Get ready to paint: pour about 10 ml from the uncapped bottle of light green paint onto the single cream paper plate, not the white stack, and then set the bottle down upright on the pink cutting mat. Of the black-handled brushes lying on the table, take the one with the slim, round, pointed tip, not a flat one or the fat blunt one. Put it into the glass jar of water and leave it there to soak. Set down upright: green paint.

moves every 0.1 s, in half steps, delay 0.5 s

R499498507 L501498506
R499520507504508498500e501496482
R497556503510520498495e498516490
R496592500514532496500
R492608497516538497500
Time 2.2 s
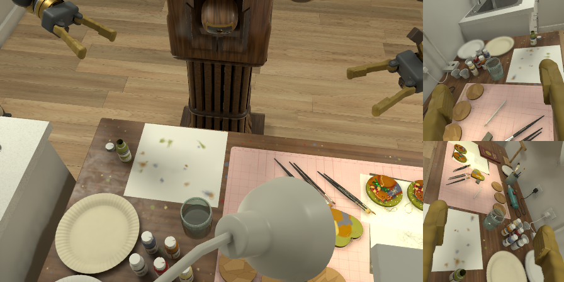C556 R434637419581534452462469413100e368633520 L577640385408530476477506597100e640630476

R492614497518540496500
R495614498518540496495
R495614498518540496500
R495614498516542497500
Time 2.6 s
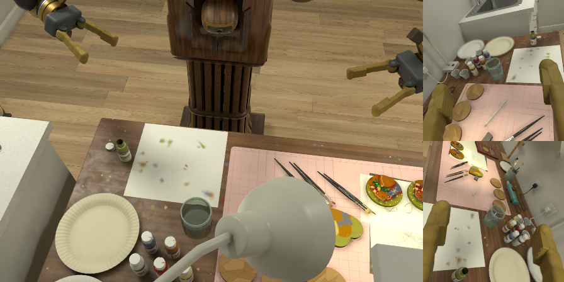C556 R433645418577536447454473415095e367639521 L577640385408530477477506597100e640629476

R495596502514536498500
R496568506510526498500
R511542510507512497500e504408450
R526532508507504497497e536282397
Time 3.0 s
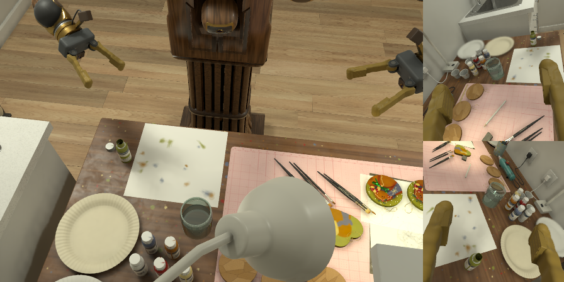C556 R432664415564540435436482426090e367647524 L577640384408530477477506597100e640629476

R503524503504508500500e566224375
R481520502503514503500
R477522501502518505500
R488528503503512503500
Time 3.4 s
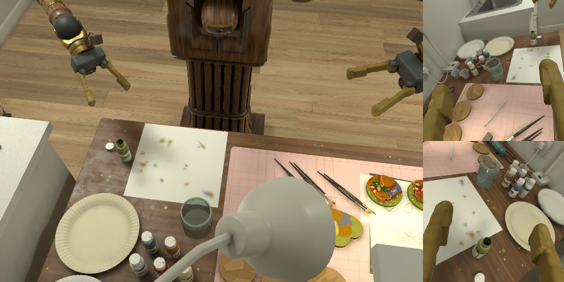C556 R432678414554543428424488436090e367647524 L577640385408530477477506597100e640629476

R494528501503510501500
R499546498506516499500e522498416
R498572495510526498496e534504387
R495600493514536498500e543516359
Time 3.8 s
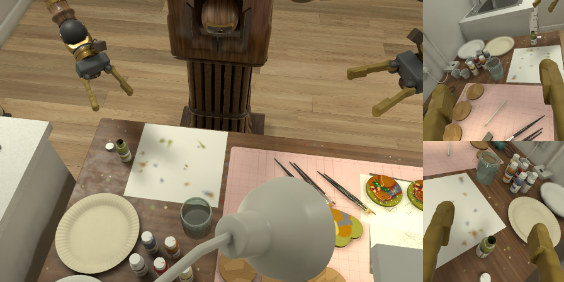C556 R432682413550545426420490440087e376610510 L578640384408530476477506597100e640630476

R492614492516540497494e552532349
R492618492516542497500
R490618493516542497500
R494590496514532498500
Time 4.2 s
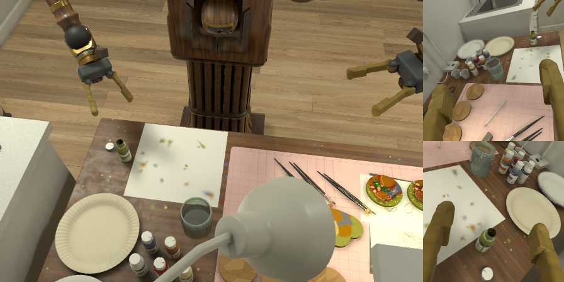C556 R431689412543548424415492447086e381605500 L577640385408530476477506597100e640629476

R496554500
hold
hold
hold
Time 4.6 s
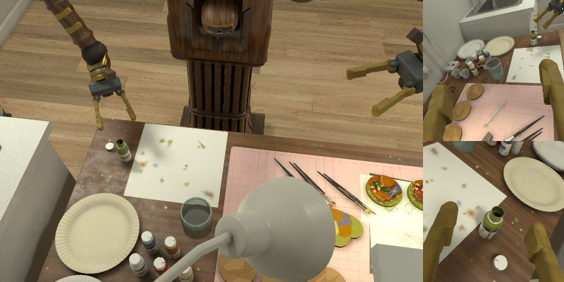C556 R430708410526554420405498467080e388610478 L577640385408530476477506597100e640630476

hold
hold
R500498504
R501496506
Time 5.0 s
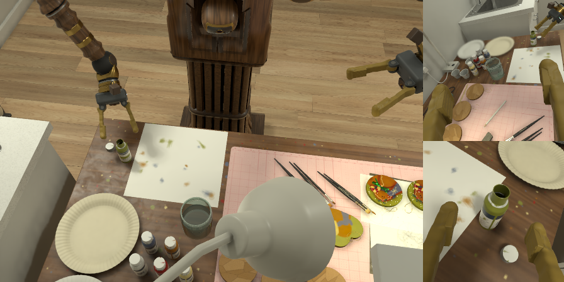C556 R429715410520557421403500475080e390615472 L577640384408530477477506597100e640630476

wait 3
R504520483500500500489
R508540464500500500481e526546445
R511552451e531558436
R512550453500500500492e531556441
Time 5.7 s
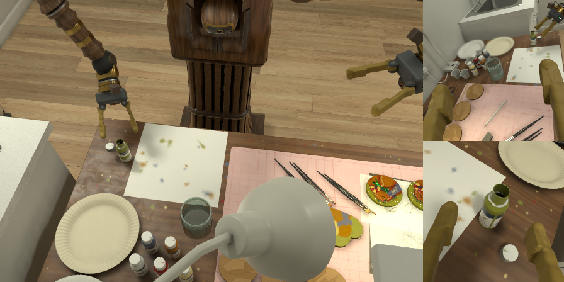C556 R429715410520557421403500475080e390614473 L577640385408530477477506597100e640630476

R512540458e518556457
R511530465e511552469
R507518477e505540481 L501498508
Re503528488
hold
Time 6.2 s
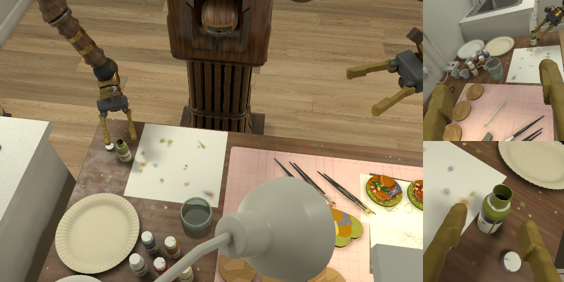C556 R430721404520558421403500475058e393621466 L577640384408530476477506597100e640630476

hold
hold
R499498503500500500471
hold
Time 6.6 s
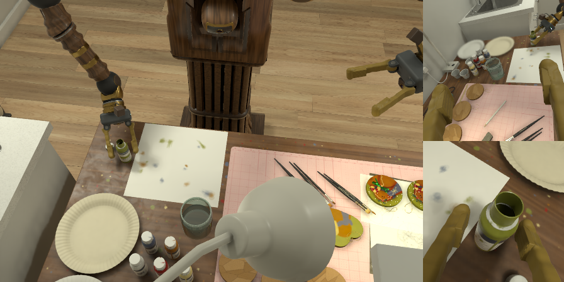C556 R432726398520558421403500475055e393626463 L577640384408530477477506597100e640629476

hold
hold
hold
hold
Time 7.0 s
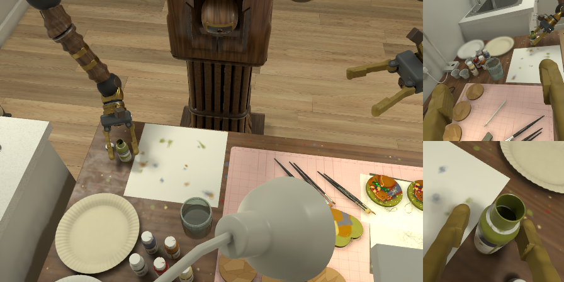C556 R432726398520558421403500475053e393626463 L577640385408530477477506597100e640629476

R501494502498500501493
R499476494
R500456485
R499438477500500500504
R499434477
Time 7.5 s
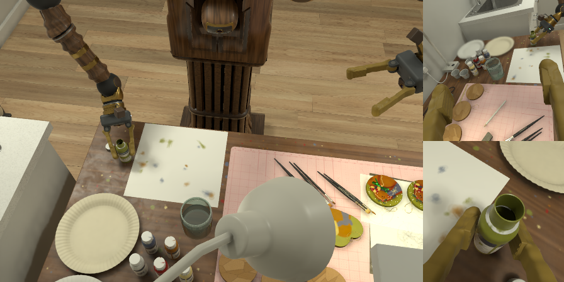C556 R432726398520558421403500475032e393626464 L577640385408530477477506597100e640629476

R499450483
hold
hold
hold
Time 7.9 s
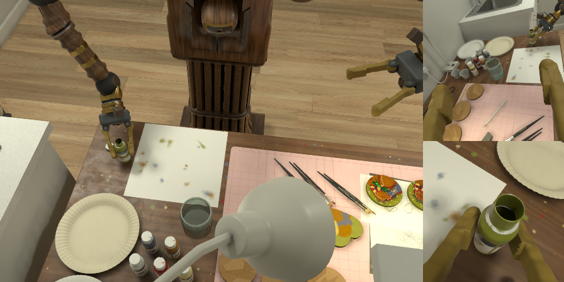C556 R432721396520557420403499475032e393622465 L577640385408530477477506597100e640629476

hold
hold
hold
R483496457497500519500e549500457
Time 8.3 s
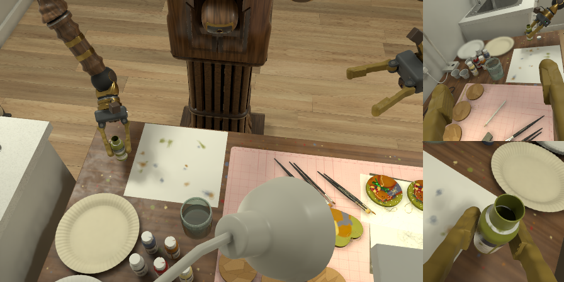C556 R431715393520557421403500475032e394617467 L577640385408530477477506597100e640629476

R466494412496500535500e587498429
R454492376494498551500e617498412
R452490364494498555500e625512411
R449490363493498558500e628532413
R449490363491498559500
R450494367492492562500
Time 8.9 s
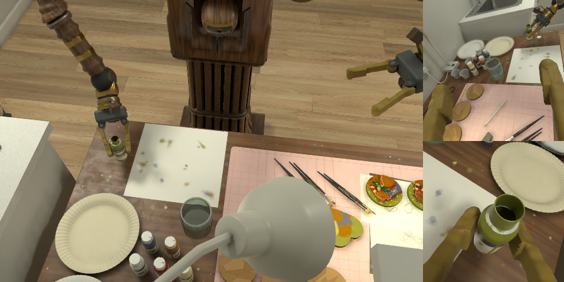C556 R430715390518558420403495475032e398616463 L577640385408530476477506597100e640630476

R454498376493486564500
R461506397498478564500
R468514418501472563500
R475518439505466561500
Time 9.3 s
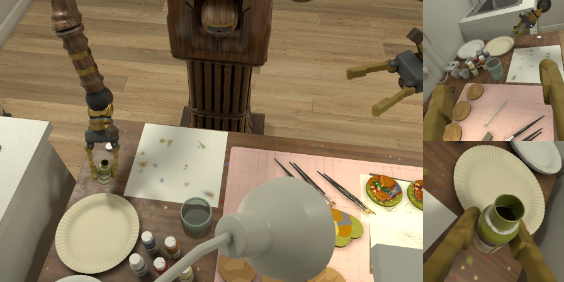C556 R421714368501558418410466474032e417616451 L577640385408530476477506597100e640630476

R480520454507464560500
R487516471509462560500
R495512483509462560500
R500508491509462560500
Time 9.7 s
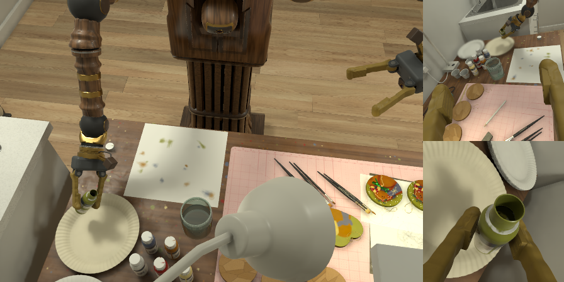C556 R414715347489554416430436469032e430627443 L577640385408530476477506597100e640630476

R505506496509462560500e516566491
R509504496508464558500
R514504498509464555500
R517502499508466553500
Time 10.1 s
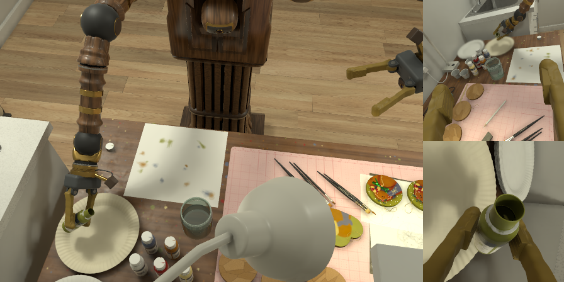C556 R410718338488553416462419454032e432636441 L577640385408530476477506597100e640630476

R516502502508468549500
R515504504506476534500
hold
R511502510501494506500
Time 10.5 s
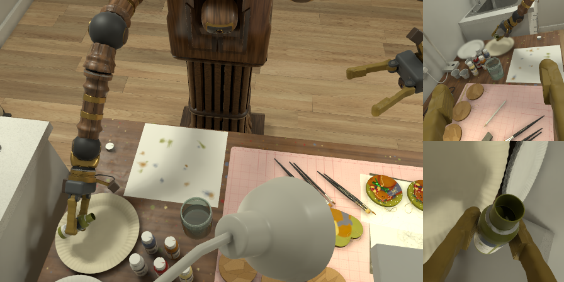C556 R410720336488553416501416446032e437640440 L577640385408530477477506597100e640630476

hold
hold
R513500514
hold
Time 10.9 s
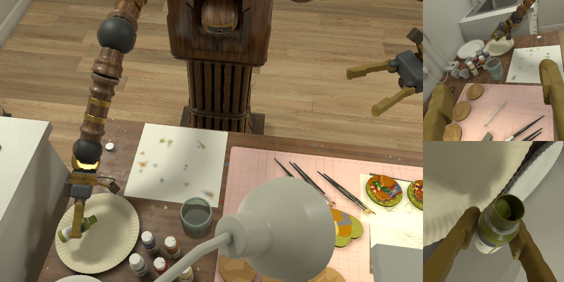C556 R411720334487553416531422446032e440642439 L578640385408530477477506597100e640630476

hold
hold
hold
hold
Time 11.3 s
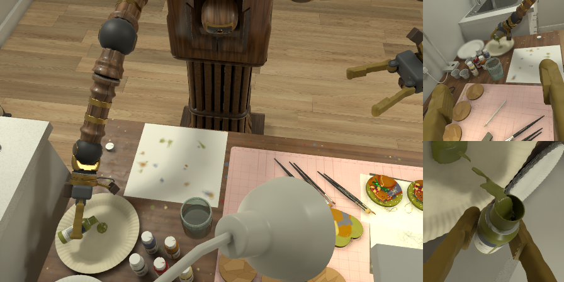C556 R410720334487553416533422446032e440643439 L577640385408530477477506597100e640630476

hold
hold
R510500513500500496500
R509498516497512477500
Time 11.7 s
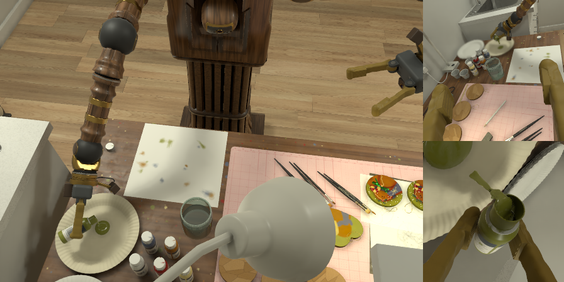C556 R411720335487553416533422446032e440642439 L577640385408530477477506597100e640630476

R506496519494526457500
R504494520491536440500
R505492522490542432500e459514505
R506488524491542430500e465510504
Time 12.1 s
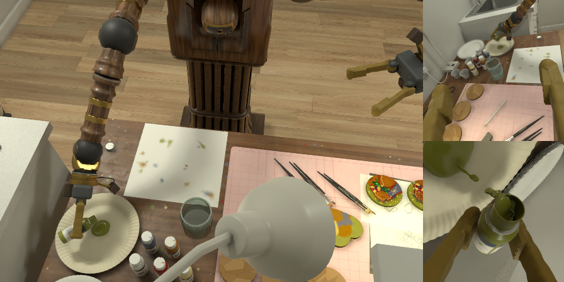C556 R411720335487553416533422446032e440642439 L577640385408530477477506597100e640630476

R509482525489542430500e463504505
R511474526489542430500e464496507
R515468529489544430500e468488507
R515464530488544429500e471484508
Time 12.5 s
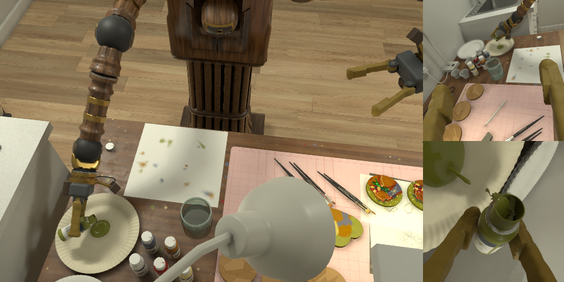C556 R410719336487553416506416446032e437639440 L578640385408530477477506597100e640630476

R515464529490540432500
R510472522493528453500
R506484513497516473500
hold
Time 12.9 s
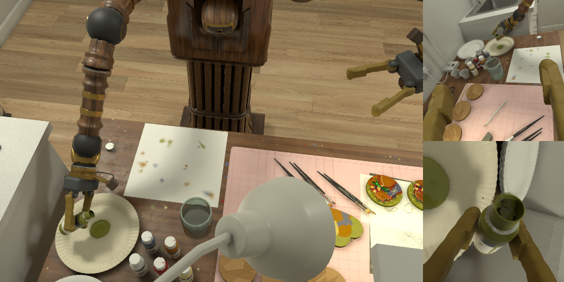C556 R410717339487553416460420456032e433633442 L577640385408530477477506597100e640630476

hold
hold
hold
hold
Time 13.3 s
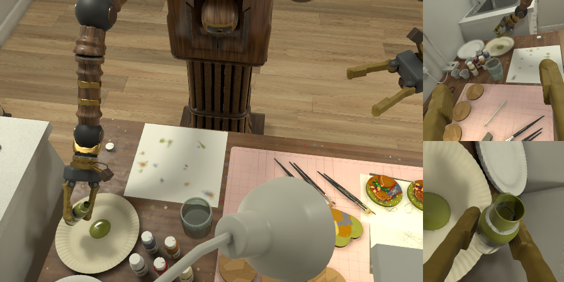C556 R412712343487553416427437472032e429626444 L577640385408530477477506597100e640629476

hold
hold
hold
hold
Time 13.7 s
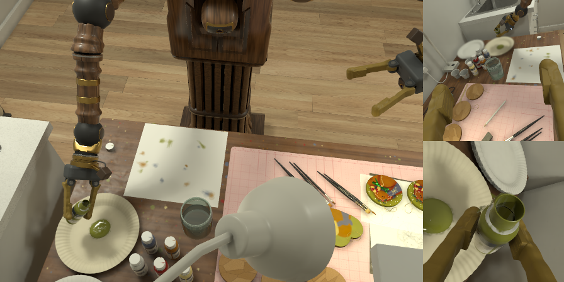C556 R412712343487553416425439473032e429626444 L577640385408530477477506597100e640629476

hold
hold
hold
hold
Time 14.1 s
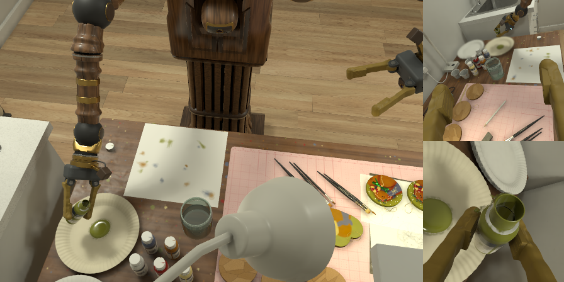C556 R412712343487553416425439473032e429626444 L577640385408530477477506597100e640629476

hold
hold
hold
hold
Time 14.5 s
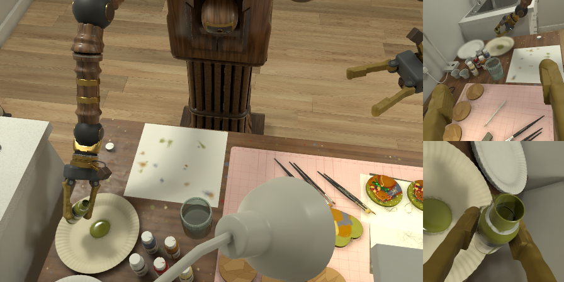C556 R412712343487553416425439473032e429626444 L577640385408530477477506597100e640629476

hold
hold
hold
hold
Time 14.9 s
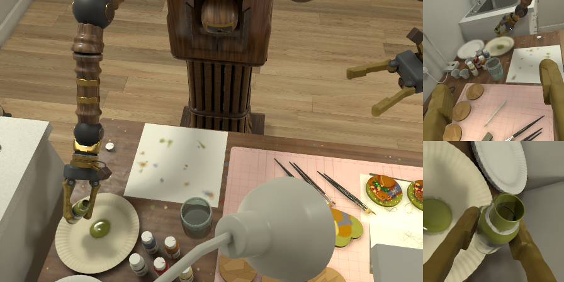C556 R412712343487553416425439473032e429626444 L577640385408530477477506597100e640629476

hold
hold
hold
hold
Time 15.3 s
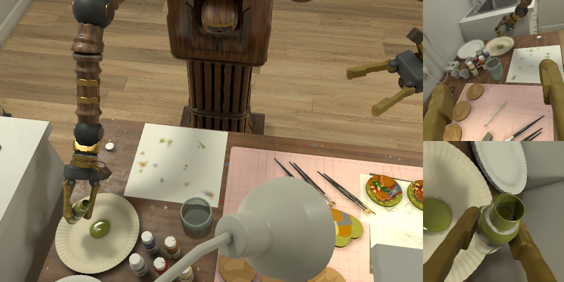C556 R412712343487553416425439473032e429626444 L577640385408530477477506597100e640629476

hold
hold
hold
hold
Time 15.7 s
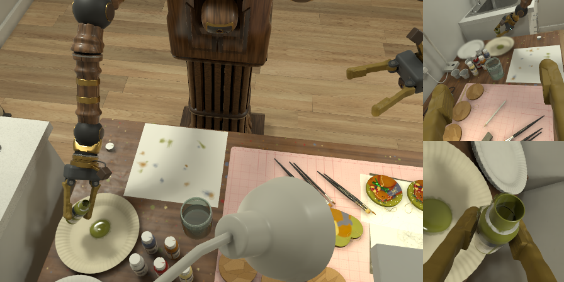C556 R412712343487553416425439473032e429626444 L577640385408530477477506597100e640629476

hold
hold
hold
hold
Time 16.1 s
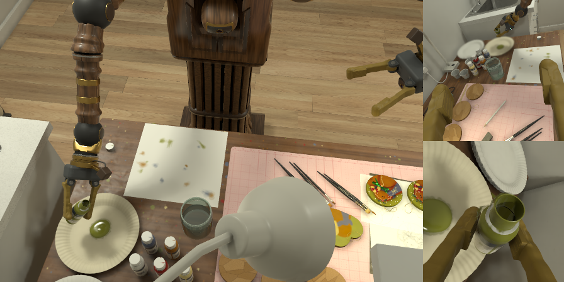C556 R412712343487553416425439473032e429626444 L577640385408530477477506597100e640629476

hold
hold
hold
hold
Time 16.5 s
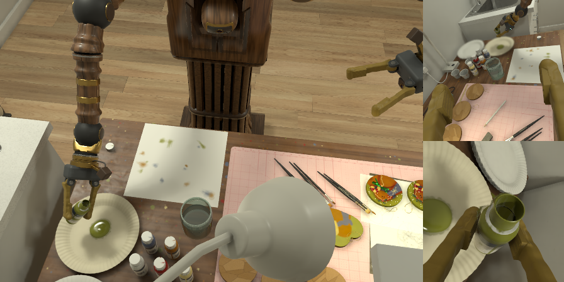C556 R412712343487553416425439473032e429626444 L577640385408530477477506597100e640629476

hold
hold
hold
hold
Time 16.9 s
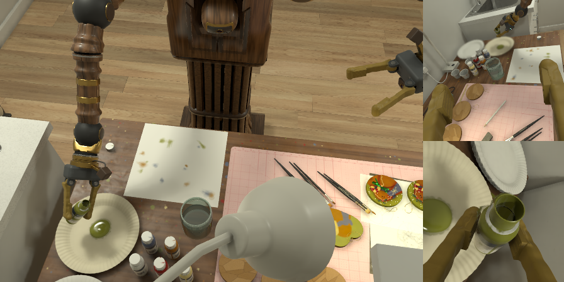C556 R412712343487553416425439473032e429626444 L577640385408530477477506597100e640629476

hold
hold
hold
hold
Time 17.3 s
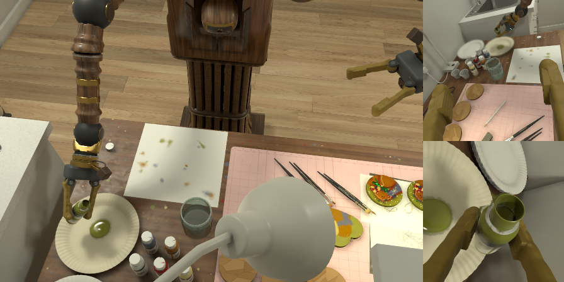C556 R412712343487553416425439473032e429626444 L577640385408530477477506597100e640629476

hold
hold
hold
hold
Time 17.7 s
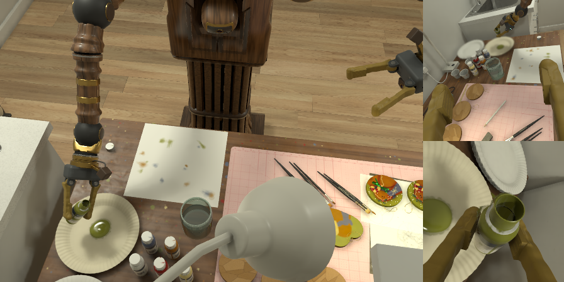C556 R412712343487553416425439473032e429626444 L577640385408530477477506597100e640629476

hold
hold
hold
hold
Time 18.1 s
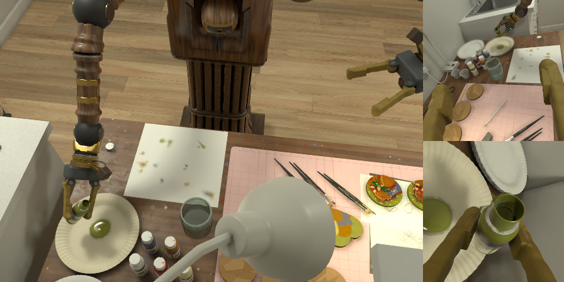C556 R412712343487553416425439473032e429626444 L577640385408530477477506597100e640629476

hold
hold
hold
hold
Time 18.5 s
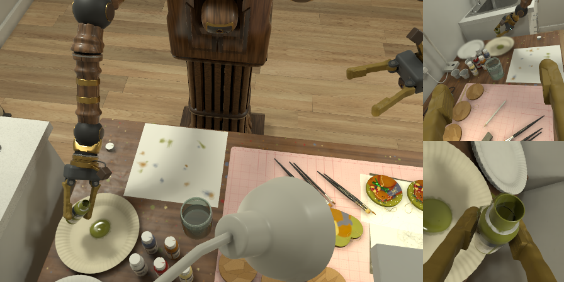C556 R412712343487553416425439473032e429626444 L577640385408530477477506597100e640629476

hold
hold
hold
hold
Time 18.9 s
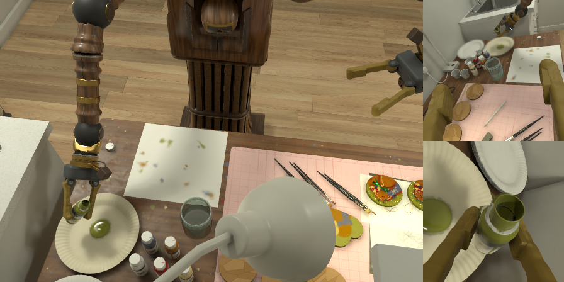C556 R412712343487553416425439473032e429626444 L577640385408530477477506597100e640629476

hold
hold
hold
hold
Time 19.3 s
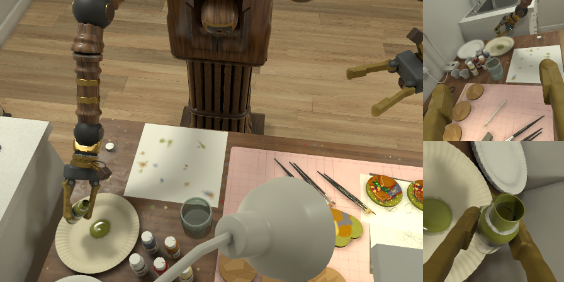C556 R412712343487553416425439473032e429626444 L577640385408530477477506597100e640629476

hold
hold
hold
hold
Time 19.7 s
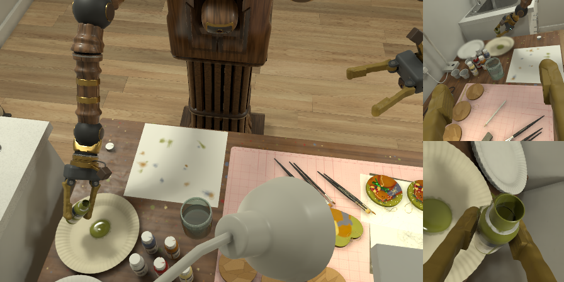C556 R412712343487553416425439473032e429626444 L577640385408530477477506597100e640629476

hold
hold
hold
R551494526502494490500
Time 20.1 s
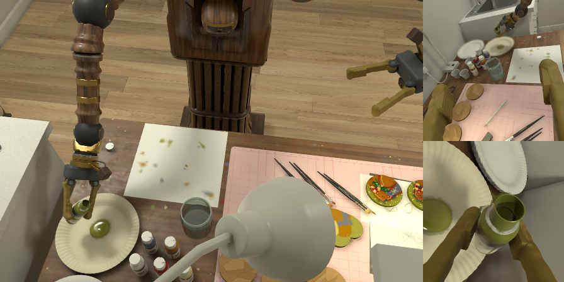C556 R412712343487553416425439473032e429626444 L577640385408530477477506597100e640629476

R599490546506488480500
R639486564510482472500
R654484568512478468500e493476510
R657486569512478467500e493482510
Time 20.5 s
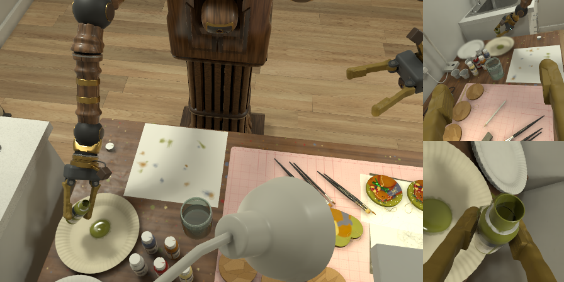C556 R412712343487553416425439473032e429626444 L577640385408530477477506597100e640629476

R659486570512478467500e493492505
R660488572512478467500e496500502
R660492572512480468500e500510496
R658498573511480471500e509516492
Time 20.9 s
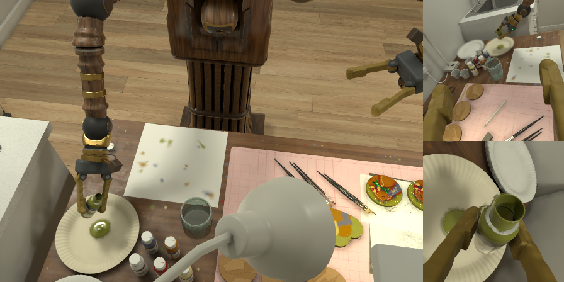C556 R427711350498557418421448466032e429618446 L578640385408530477477506597100e640629476

R658500573510482474500e520522485
R658506573508484474500e533526481
R657510573507486477500e544532476
R654518572506488480500e554540474
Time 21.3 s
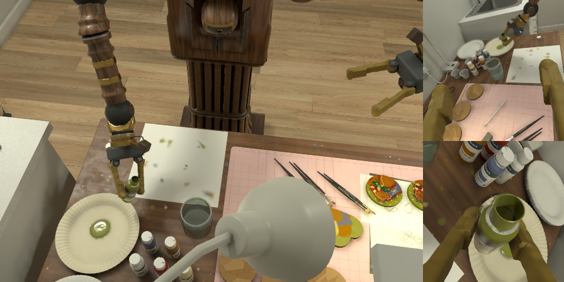C556 R452709360518560422418465454032e429612449 L578640385408530477477506597100e640630476

R653520571505488482500e563544475
R651524571506488484500e572548475
R651526571506490484500e580550478
R651528571506490484500e567562477
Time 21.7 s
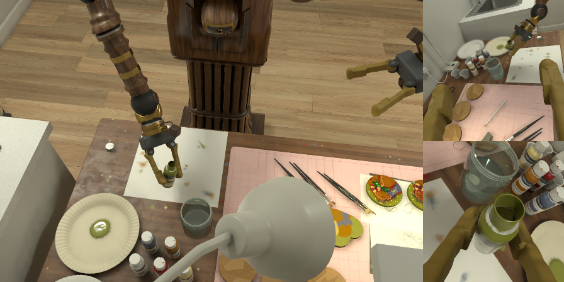C556 R477710371534561428419480445032e435612448 L577640385408530477477506597100e640630476

R646530569504492485500e558570479
R619538557503492488500e541582478
R586546541502494490500e519588479
R548548525e500586480
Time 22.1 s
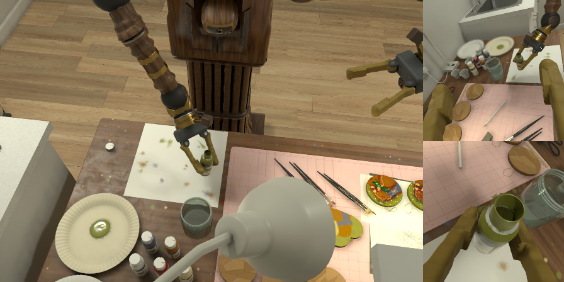C556 R502713382544560433421490440032e447616445 L577640385408530477477506597100e640630476

R522542515e491572484
R506526508e489550490
hold
hold
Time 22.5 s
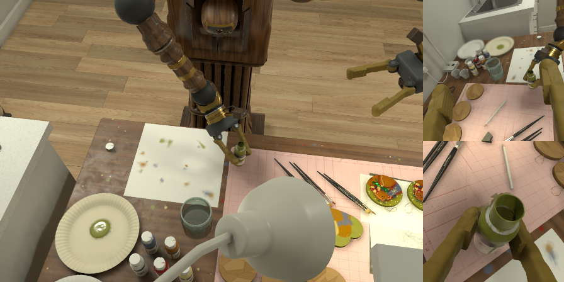C556 R524719392551558437423498436032e456625442 L578640385408530476477506597100e640630476

hold
R500504504501500502533
hold
hold
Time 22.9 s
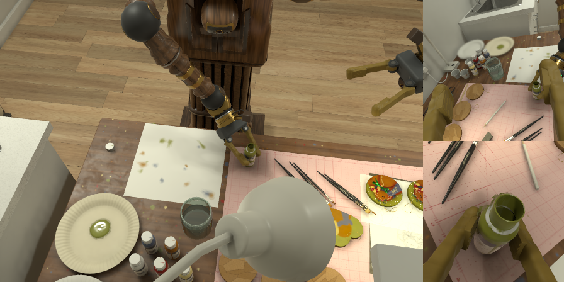C556 R528726394553557437424500435032e456633441 L577640385408530477477506597100e640629476

hold
R499496503
hold
R496494506500500500508
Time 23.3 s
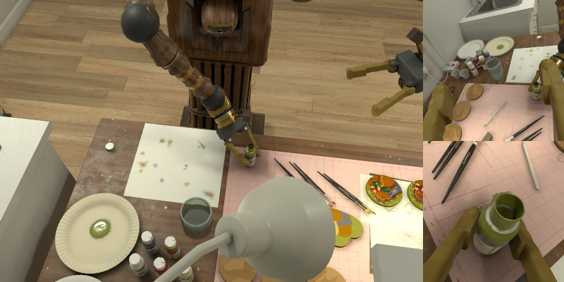C556 R528726395553557438424499435041e456633441 L577640385408530477477506597100e640630476

R481476526
R460454548499500498510
R438438562
R423432560498502496505e422446512
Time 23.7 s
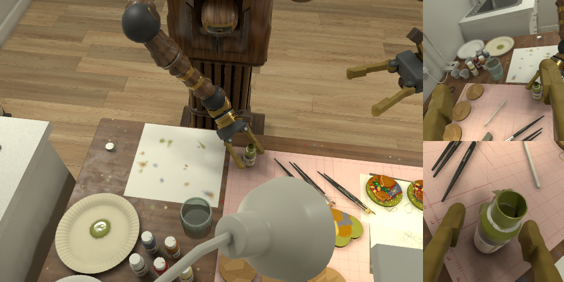C556 R528726394553558438424499435065e456633441 L578640385408530477477506597100e640630476

R406432543496504495500
R389434527493504494503
R375436513490506493500
R369440505490506493503e361478541
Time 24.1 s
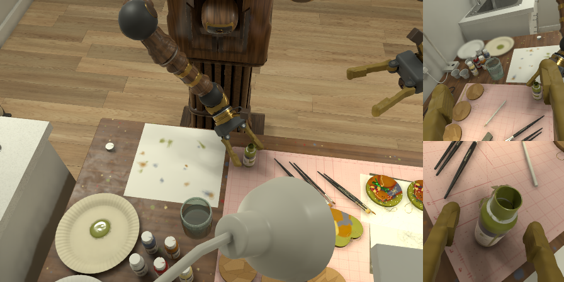C556 R524722399553557437424499435079e451627441 L578640385408530477477506597100e640629476

R367440499490506491500e359482553
R366442498490506491503
R364440498488506492500
R364442498489508494504
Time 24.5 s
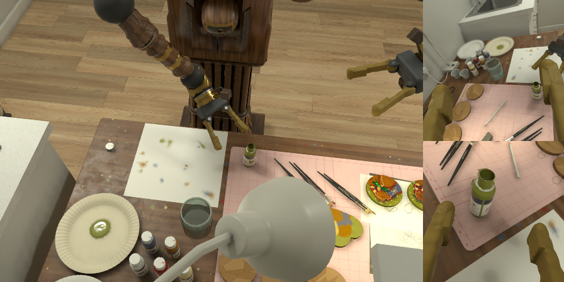C556 R508711405553555435423500436087e434618445 L578640385408530477477506597100e640629476

R366442498489508494500
R366442498490508491503e375514609
R367442499490506491500
R374444501490506493500
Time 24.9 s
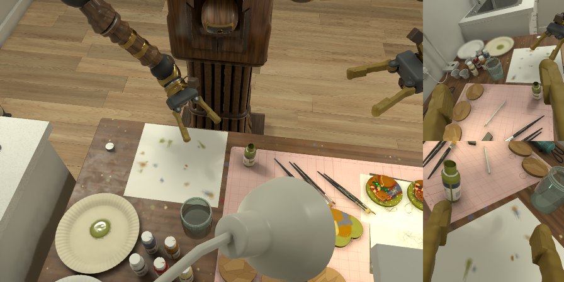C556 R487702405553548431421500439093e411613456 L578640385408530477477506597100e640630476

R409460501
R451478502
R483492501497502499500
hold
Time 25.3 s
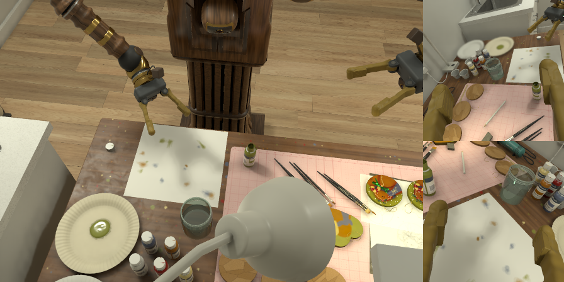C556 R465692404552542426418499443100e389613475 L578640385408530477477506597100e640629476

hold
R500496504500500500500
hold
hold
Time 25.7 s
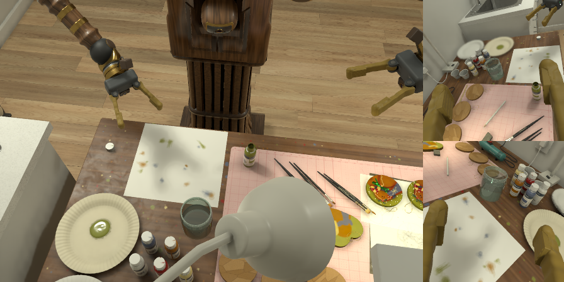C556 R450686404552538423417500444100e379616488 L577640385408530477477506597100e640629476

hold
L509524500504484498495
R502498504 L519552494510470498491
L526576489512458497500
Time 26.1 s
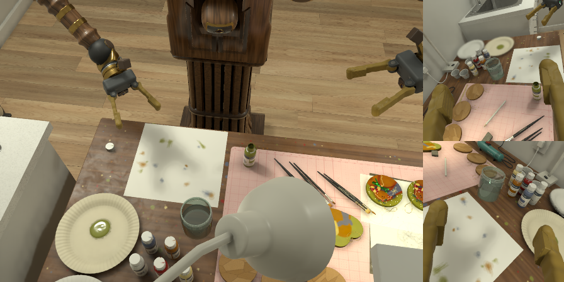C556 R450686404551537423417500445100e379616488 L577640385408530477477506597100e640629476

L529584487514454496495
L527586488514452496500
L528584490514452496495
L529584492514452496500
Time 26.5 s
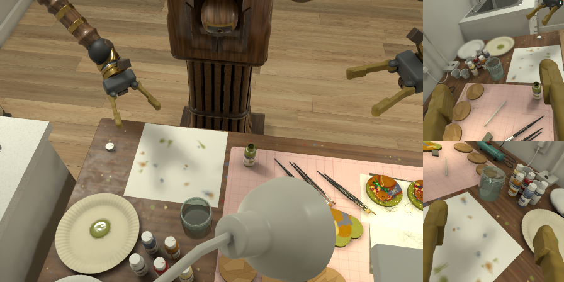C556 R450686404551538423417500444100e379616488 L578642384409531473474505596093e641632478

L529582492514454496495
L526580495514454496500
L524576496514454496496
L523572499514452496500
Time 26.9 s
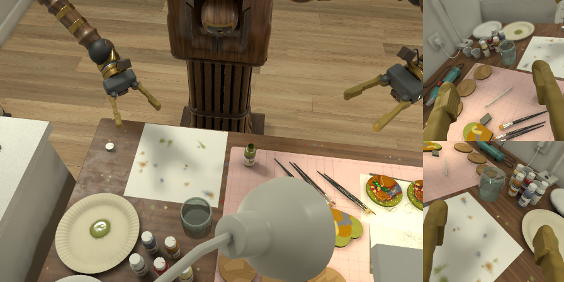C556 R450686404551538423417500444100e379616488 L582656380419535454450499587083e644641484

L520566500514454496496
L485498487498466501500e473346444
L515538504507466497500e458290429
L528536510509468496500
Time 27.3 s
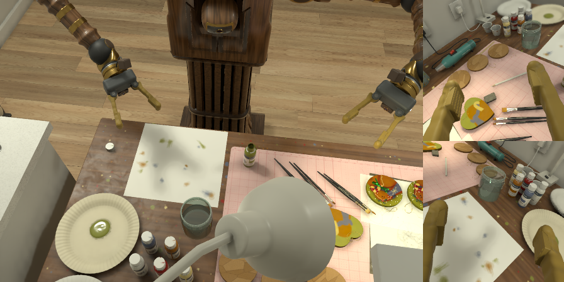C556 R450686404551538423417500444100e379616488 L586671376434541437429494570073e645649487

L546554515513468494495
L529546501511466495500e405382393
L522548490511462495496e392408377
L519552489513454494500e386430373
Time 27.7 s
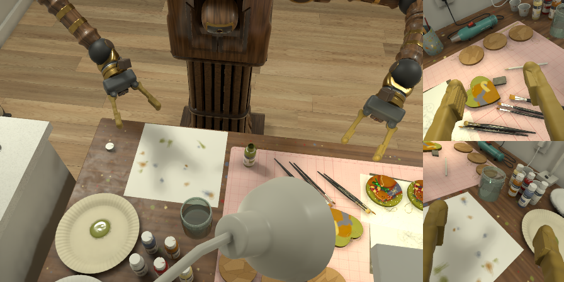C556 R451686404551538423417500445100e379617488 L586679372450545426415490552068e643635483

L522550490513452494496e394458383
L523550492513450494500e403480394
L524548494513452494497e410496404
L522546495514452496500e413506411
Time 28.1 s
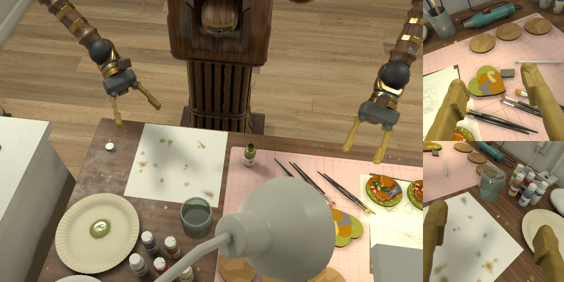C556 R450686404551538423417500445100e379617488 L592688372465551421407489534060e630609472

L520544496514452496496e417514416
L520542496514450496500e419520420
L518542496514450496496e423526424
R500498504 L519542498514452496500e425532428
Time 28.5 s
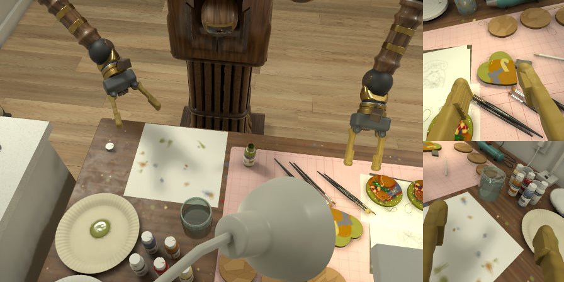C556 R450686404551538423417500445100e379616488 L595697370488557419401490508053e616602458

L521542497514452496496e419534429
L522542499515452495500e405536428
L519542498515452495500e393536429
L512530501509466496500e408532444
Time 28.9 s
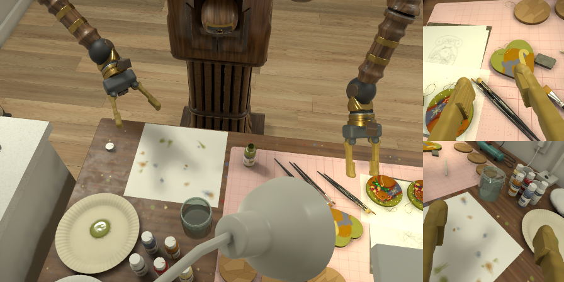C556 R450686404551538423417500445100e379617488 L598704368511564424402493480045e606603448

L506516504505480498500e435526461
hold
hold
hold
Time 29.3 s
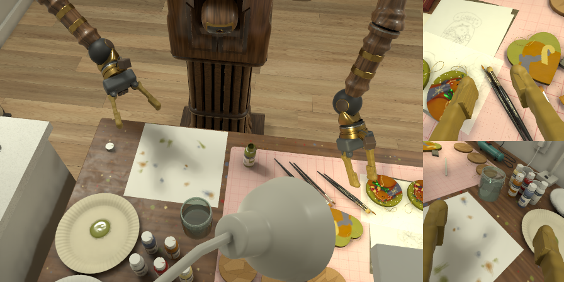C556 R450686404551538423417500445100e379617488 L601712367532569435411497454040e595607440

hold
hold
hold
L503498507
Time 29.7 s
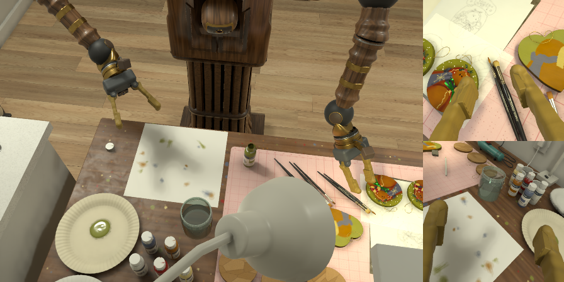C556 R450686404551538423417500445100e379617488 L602715367540571442417500444040e589608437

L504496509
hold
hold
hold
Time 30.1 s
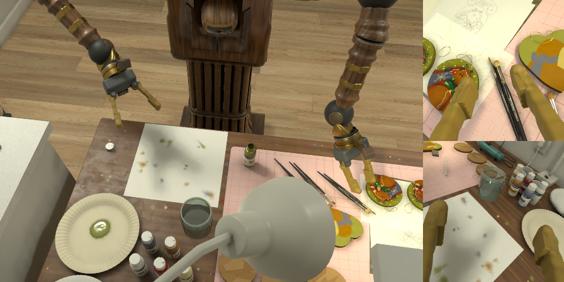C556 R450686404551538423417500444100e379617488 L602715367540571442417500444040e589608437

L504502505503498501490
L506514508513496510500
L508528514525492517481
L507536516531488521500e434524468
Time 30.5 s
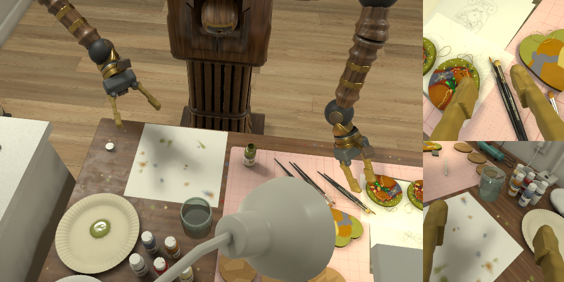C556 R450686404551538423417500444100e379617488 L602714367540571442417500444040e590607437

L503534512530490524500e447530469
L497532503526490524491e484542474
L497532503526490526500e548560485
L499536507532490528494e599582496
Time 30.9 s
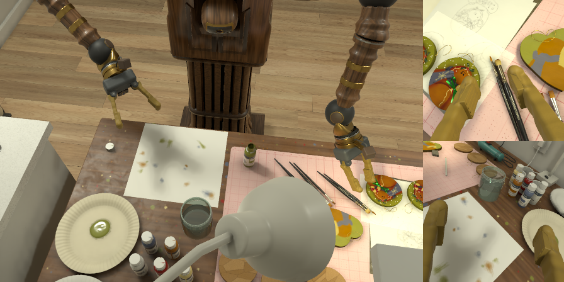C556 R450686404551538423417500445100e379617488 L603716367539574445418500443026e588607437

L499540513535488530500e623602503
L502538514534490529500e598606499
L501532513522494521500
L500524509
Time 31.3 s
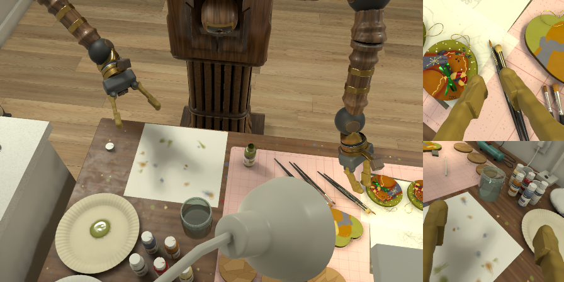C556 R450686404551537423417500445100e379617488 L603721367531586461422500438011e584610434

L499518507
L496512502
L491506495500500500500
L485502491
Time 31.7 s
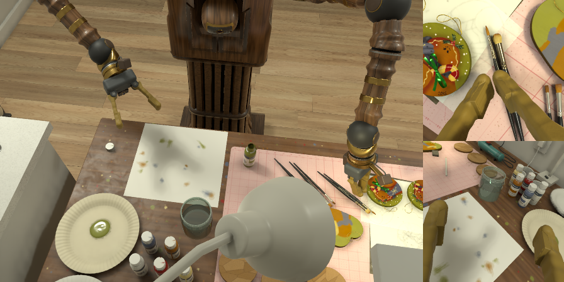C556 R450686404551538423417500444100e379617488 L603728368519596479426500433002e602621436

L482500488
L479502487
L478504485
L479506487
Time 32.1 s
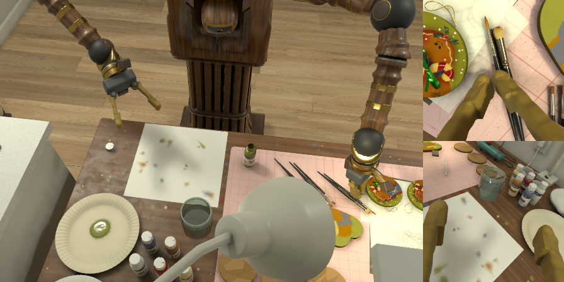C556 R450686404551537423417500444100e379617488 L603731368516597482426500432002e602624435

L479506487
L480504489
L483496490499500498500
L483492492
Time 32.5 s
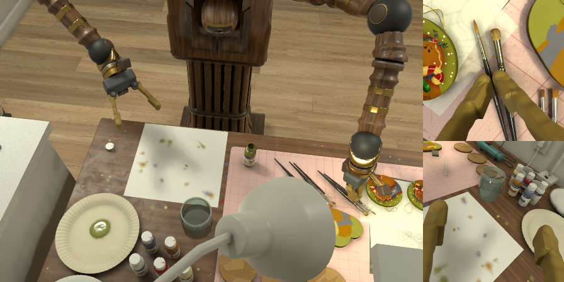C556 R450686404551537423417500445100e379617488 L600731366516597482426500432001e600625434

L489484496
L506480508499500498511
L534482533
L549492548
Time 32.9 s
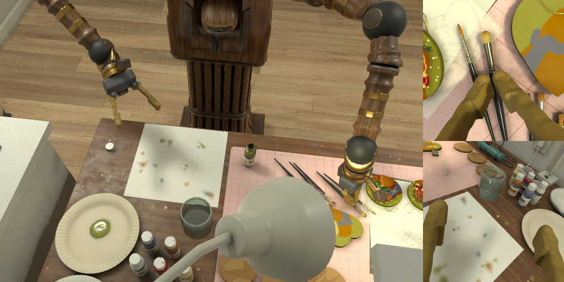C556 R450686404551537423417500444100e379617488 L597732363516597483426500432002e598627432

L542498541
L522498525
L507498510500500500500
L501496506
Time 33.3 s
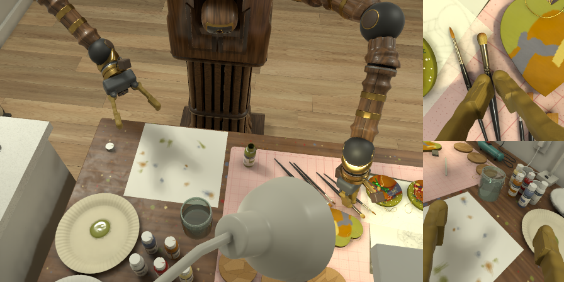C556 R450686404551538423417500444100e379617488 L596730362516597483426500432009e598625433

hold
hold
hold
hold
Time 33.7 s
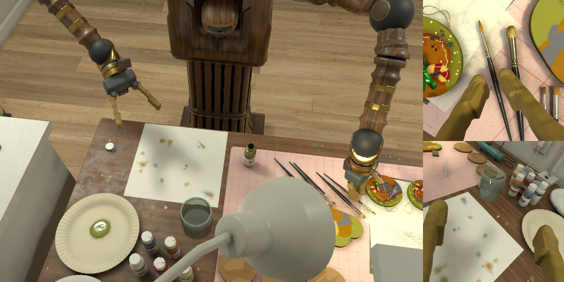C556 R450686404551538423417500444100e379617488 L602729367517597482426500432013e602623436

hold
hold
L497496503
hold
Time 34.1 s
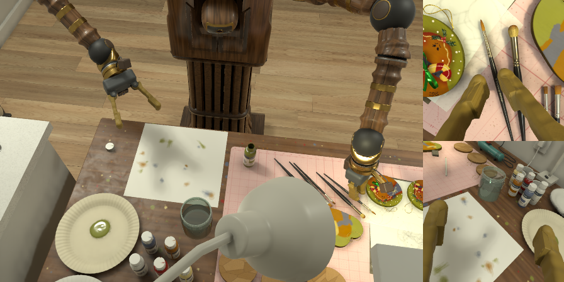C556 R450686404551538423417500445100e379617488 L602729367516597483427500432013e602623436

hold
L500498504
hold
hold
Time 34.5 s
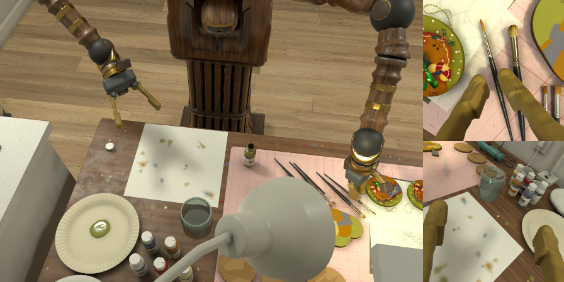C556 R450686404551538423417500444100e379617488 L602729367516597483427500432013e602623436

L503498503
L504502500
L504510500
L503520503
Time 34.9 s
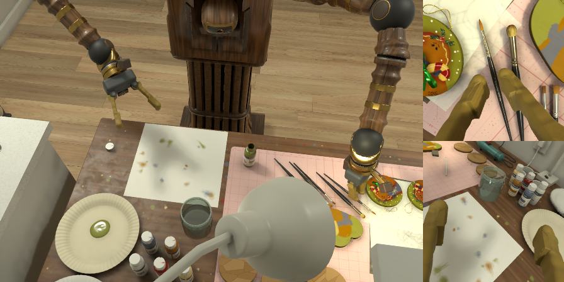C556 R450686404551538423417500444100e379617488 L602729367516597483427500432013e602623435

L502526504
L500526504
hold
L501508506
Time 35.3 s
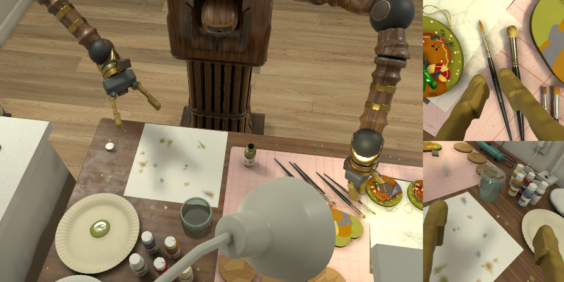C556 R450686404551538423417500444100e379617488 L602730367516597483426500432013e602624435

hold
L501508506500500500494
hold
hold
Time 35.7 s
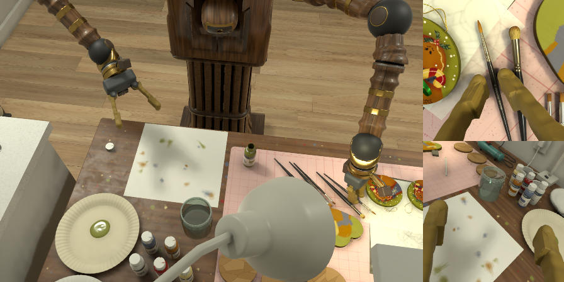C556 R450686404551537423417500445100e379617488 L602734367516597483427500432013e602627434

L502506504500500500497
hold
hold
L502504505
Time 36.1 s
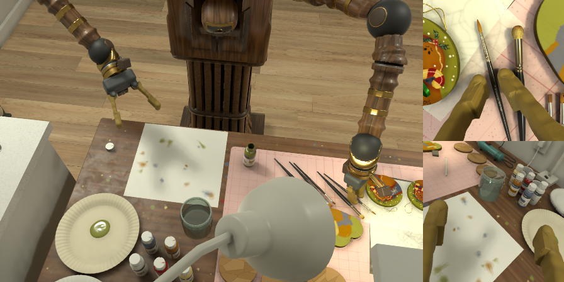C556 R450686404551537423417500444100e379617488 L602734367516597482427500432008e602627434

L502492504
L502476504
L502452504
L500432504
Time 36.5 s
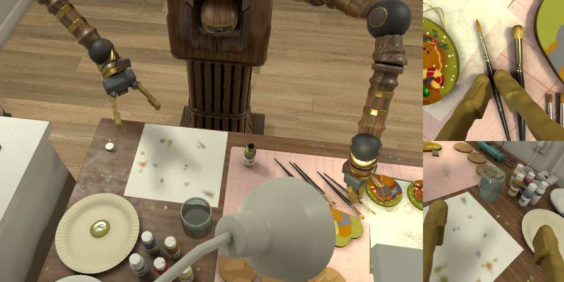C556 R450686404551537423417500444100e379617488 L602734367516597483427500432005e602627434

L501444506
hold
hold
L500494504
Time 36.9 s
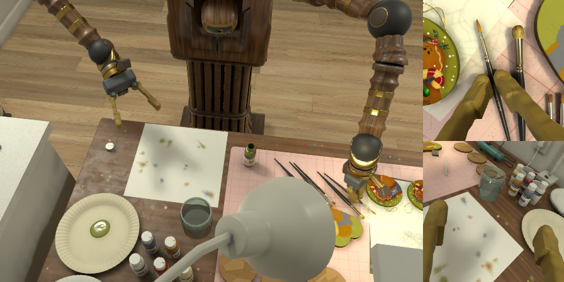C556 R450686403551538423417500444100e379617488 L603733367516597483427500432005e603625435

hold
hold
hold
L480458498489490500500e468488488
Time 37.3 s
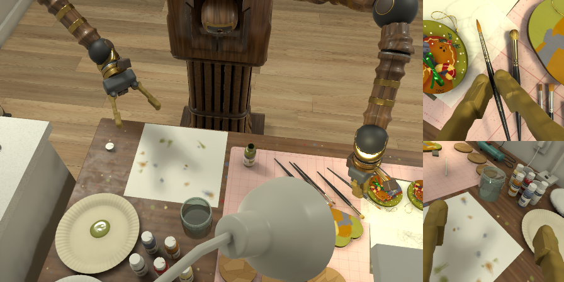C556 R450686404551537423417500444100e379617488 L603725367516597483427500432005e604621437

L456422493478480501500
L418398483464468507500
L393400479458462514500
L374414476452458521500
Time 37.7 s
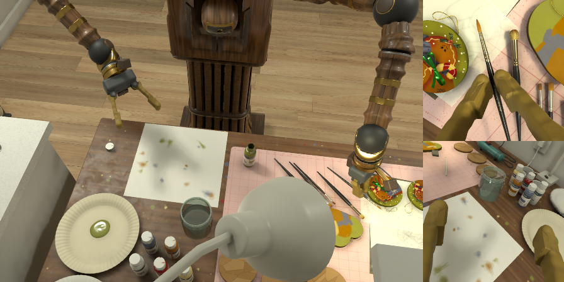C556 R450686404551538423417500444100e379617488 L602725367516597483427500432005e604621437

L364424474450458526500
L354434476450456535500
L350444476452458545500
L349454474454462555500e287512506
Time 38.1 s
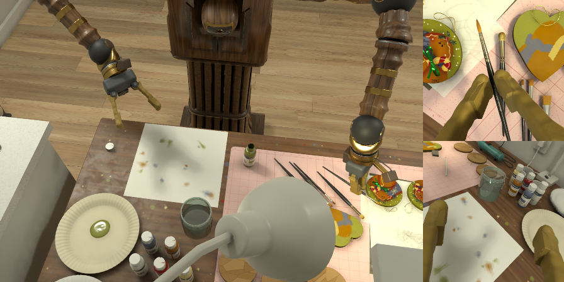C556 R450686404551537423417500445100e379617488 L594713365517595472435489425005e595607439

L348458472456466565500e322534508
L348464472461470571500e388540503
L353468473467470575500e450534491
L354470475480472579500e509524476
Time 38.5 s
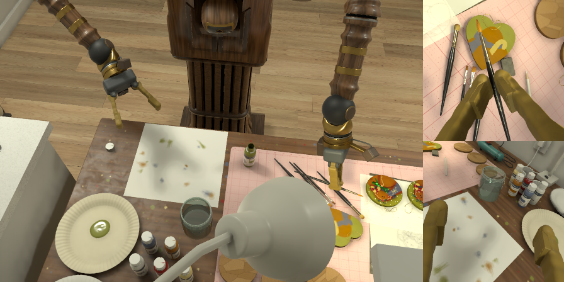C556 R450686404551538423417500445100e379617488 L573701359512586450459459419004e565595441

L354472475492476582500e548522464
L354472476506480585500e583526451
L356474480517484584500e602540438
L354476481525486583500e609558430
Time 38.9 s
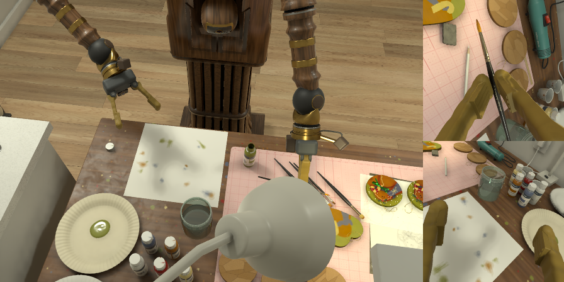C556 R450686404551538423417500445100e379617488 L549694354495573432495432427004e538597446

L354478481530488579500e602582425
L354484481536490572500
L359492483539492564500
L379512487537494554500
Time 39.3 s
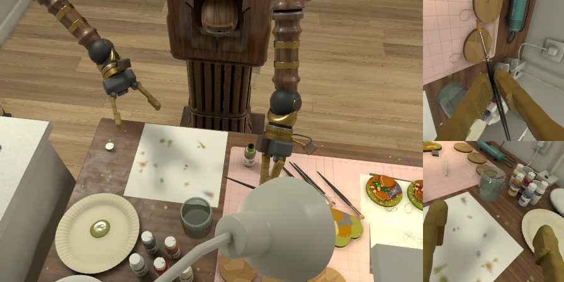C556 R450686404551537423417500445100e379617488 L525691349474564427537437432004e546597443

L404536494532496543500
L442564501521498528500
L475580507512498517500
L497588512503500507500
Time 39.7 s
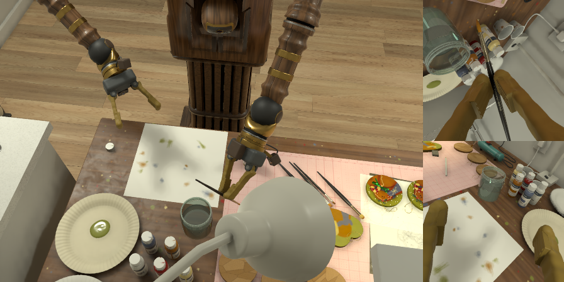C556 R450686404551538423417500445100e379617488 L500688346453560435563471428004e558607434

L503584516
L503572516
L500554515
L499532512
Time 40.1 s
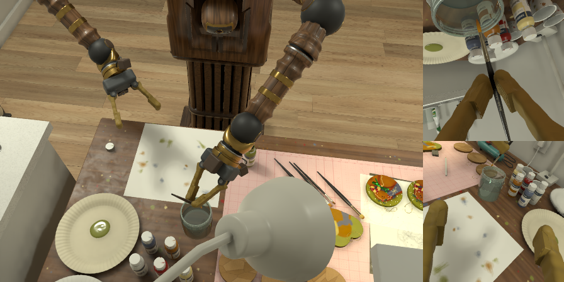C556 R450686404551538423417500445100e379617488 L485695343441558444568499427004e561623427

hold
hold
hold
L496494511
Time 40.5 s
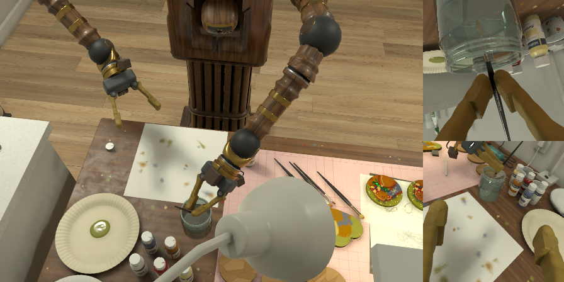C556 R450686404551538423417500445100e379617488 L486709344440557444569501427004e561633424

hold
L496494511498500501509
hold
hold
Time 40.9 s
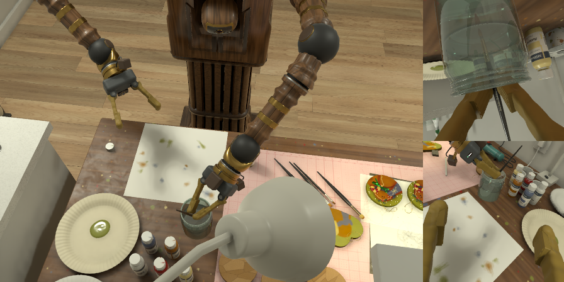C556 R450686404551538423417500444100e379617488 L486712344440557444568501427004e561635424

hold
L503484516
L517464530
L531442541500500500506
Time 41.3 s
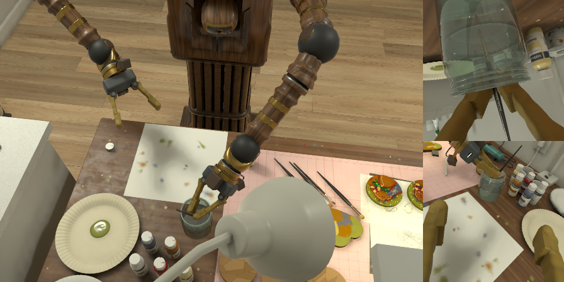C556 R450686404551538423417500444100e379617488 L486712344440557444569500427011e561635424

L541428548
L547416552500500500530
L551406556
L557396560500502500539
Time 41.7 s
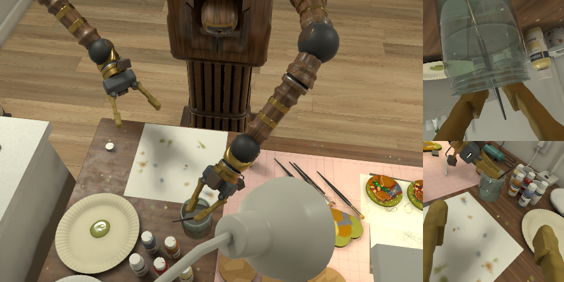C556 R450686404551538423417500444100e379617488 L487711345440557444569500427015e562632424

L558390564
L548408555
L529440537
hold
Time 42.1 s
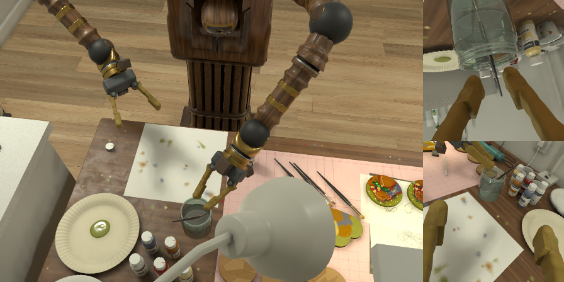C556 R450686404551537423417500444100e379617488 L494700351441557443569500428040e568616429

hold
hold
hold
hold
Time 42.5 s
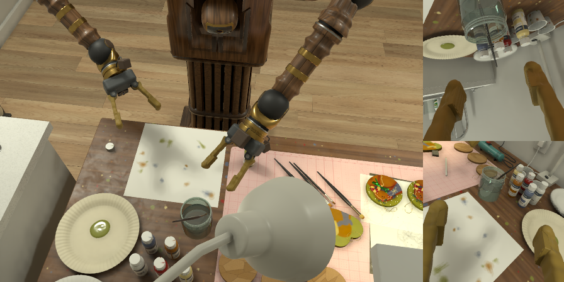C556 R450686404551537423417500444100e379617488 L503684360440557443569500428070e578602437

hold
hold
hold
hold
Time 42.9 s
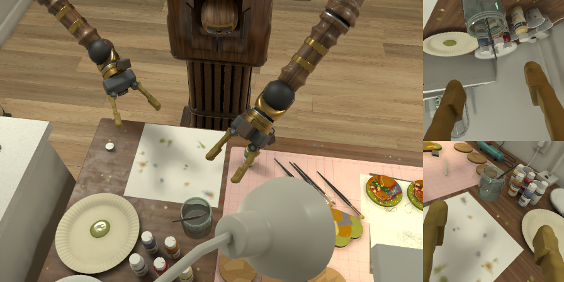C556 R450686404551538423417500444100e379617488 L504683361440557444569500427070e578601438

hold
hold
hold
hold
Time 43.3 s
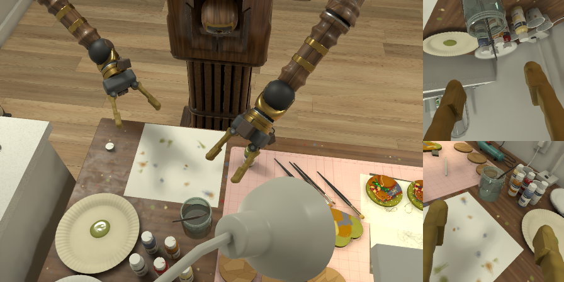C556 R450686404551538423417500444100e379617488 L504682361440557444569500427070e578601438

hold
hold
hold
hold
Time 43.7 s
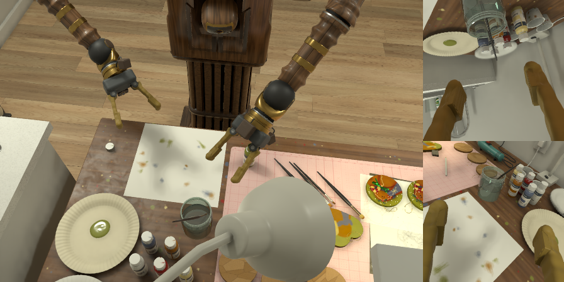C556 R450686404551538423417500444100e379617488 L504682361440557444569500427070e578601438

hold
hold
hold
hold
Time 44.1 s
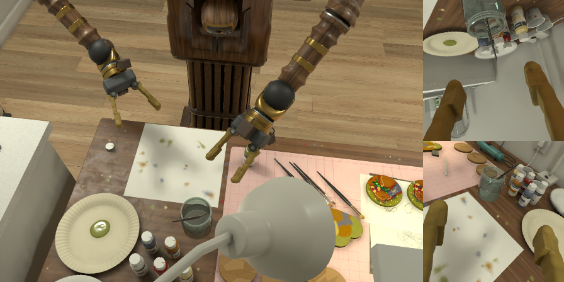C556 R450686404551538423417500444100e379617488 L504683361440557444569500427070e578601438

hold
hold
hold
hold
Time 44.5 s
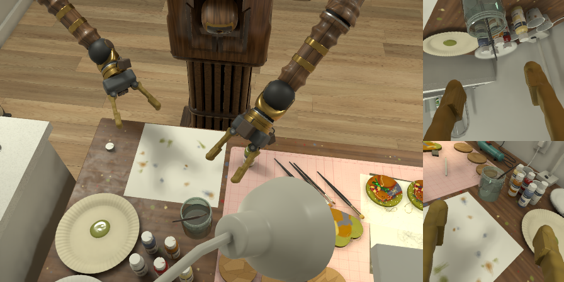C556 R450686404551538423417500444100e379617488 L504683361440557444569500427070e578601438

done
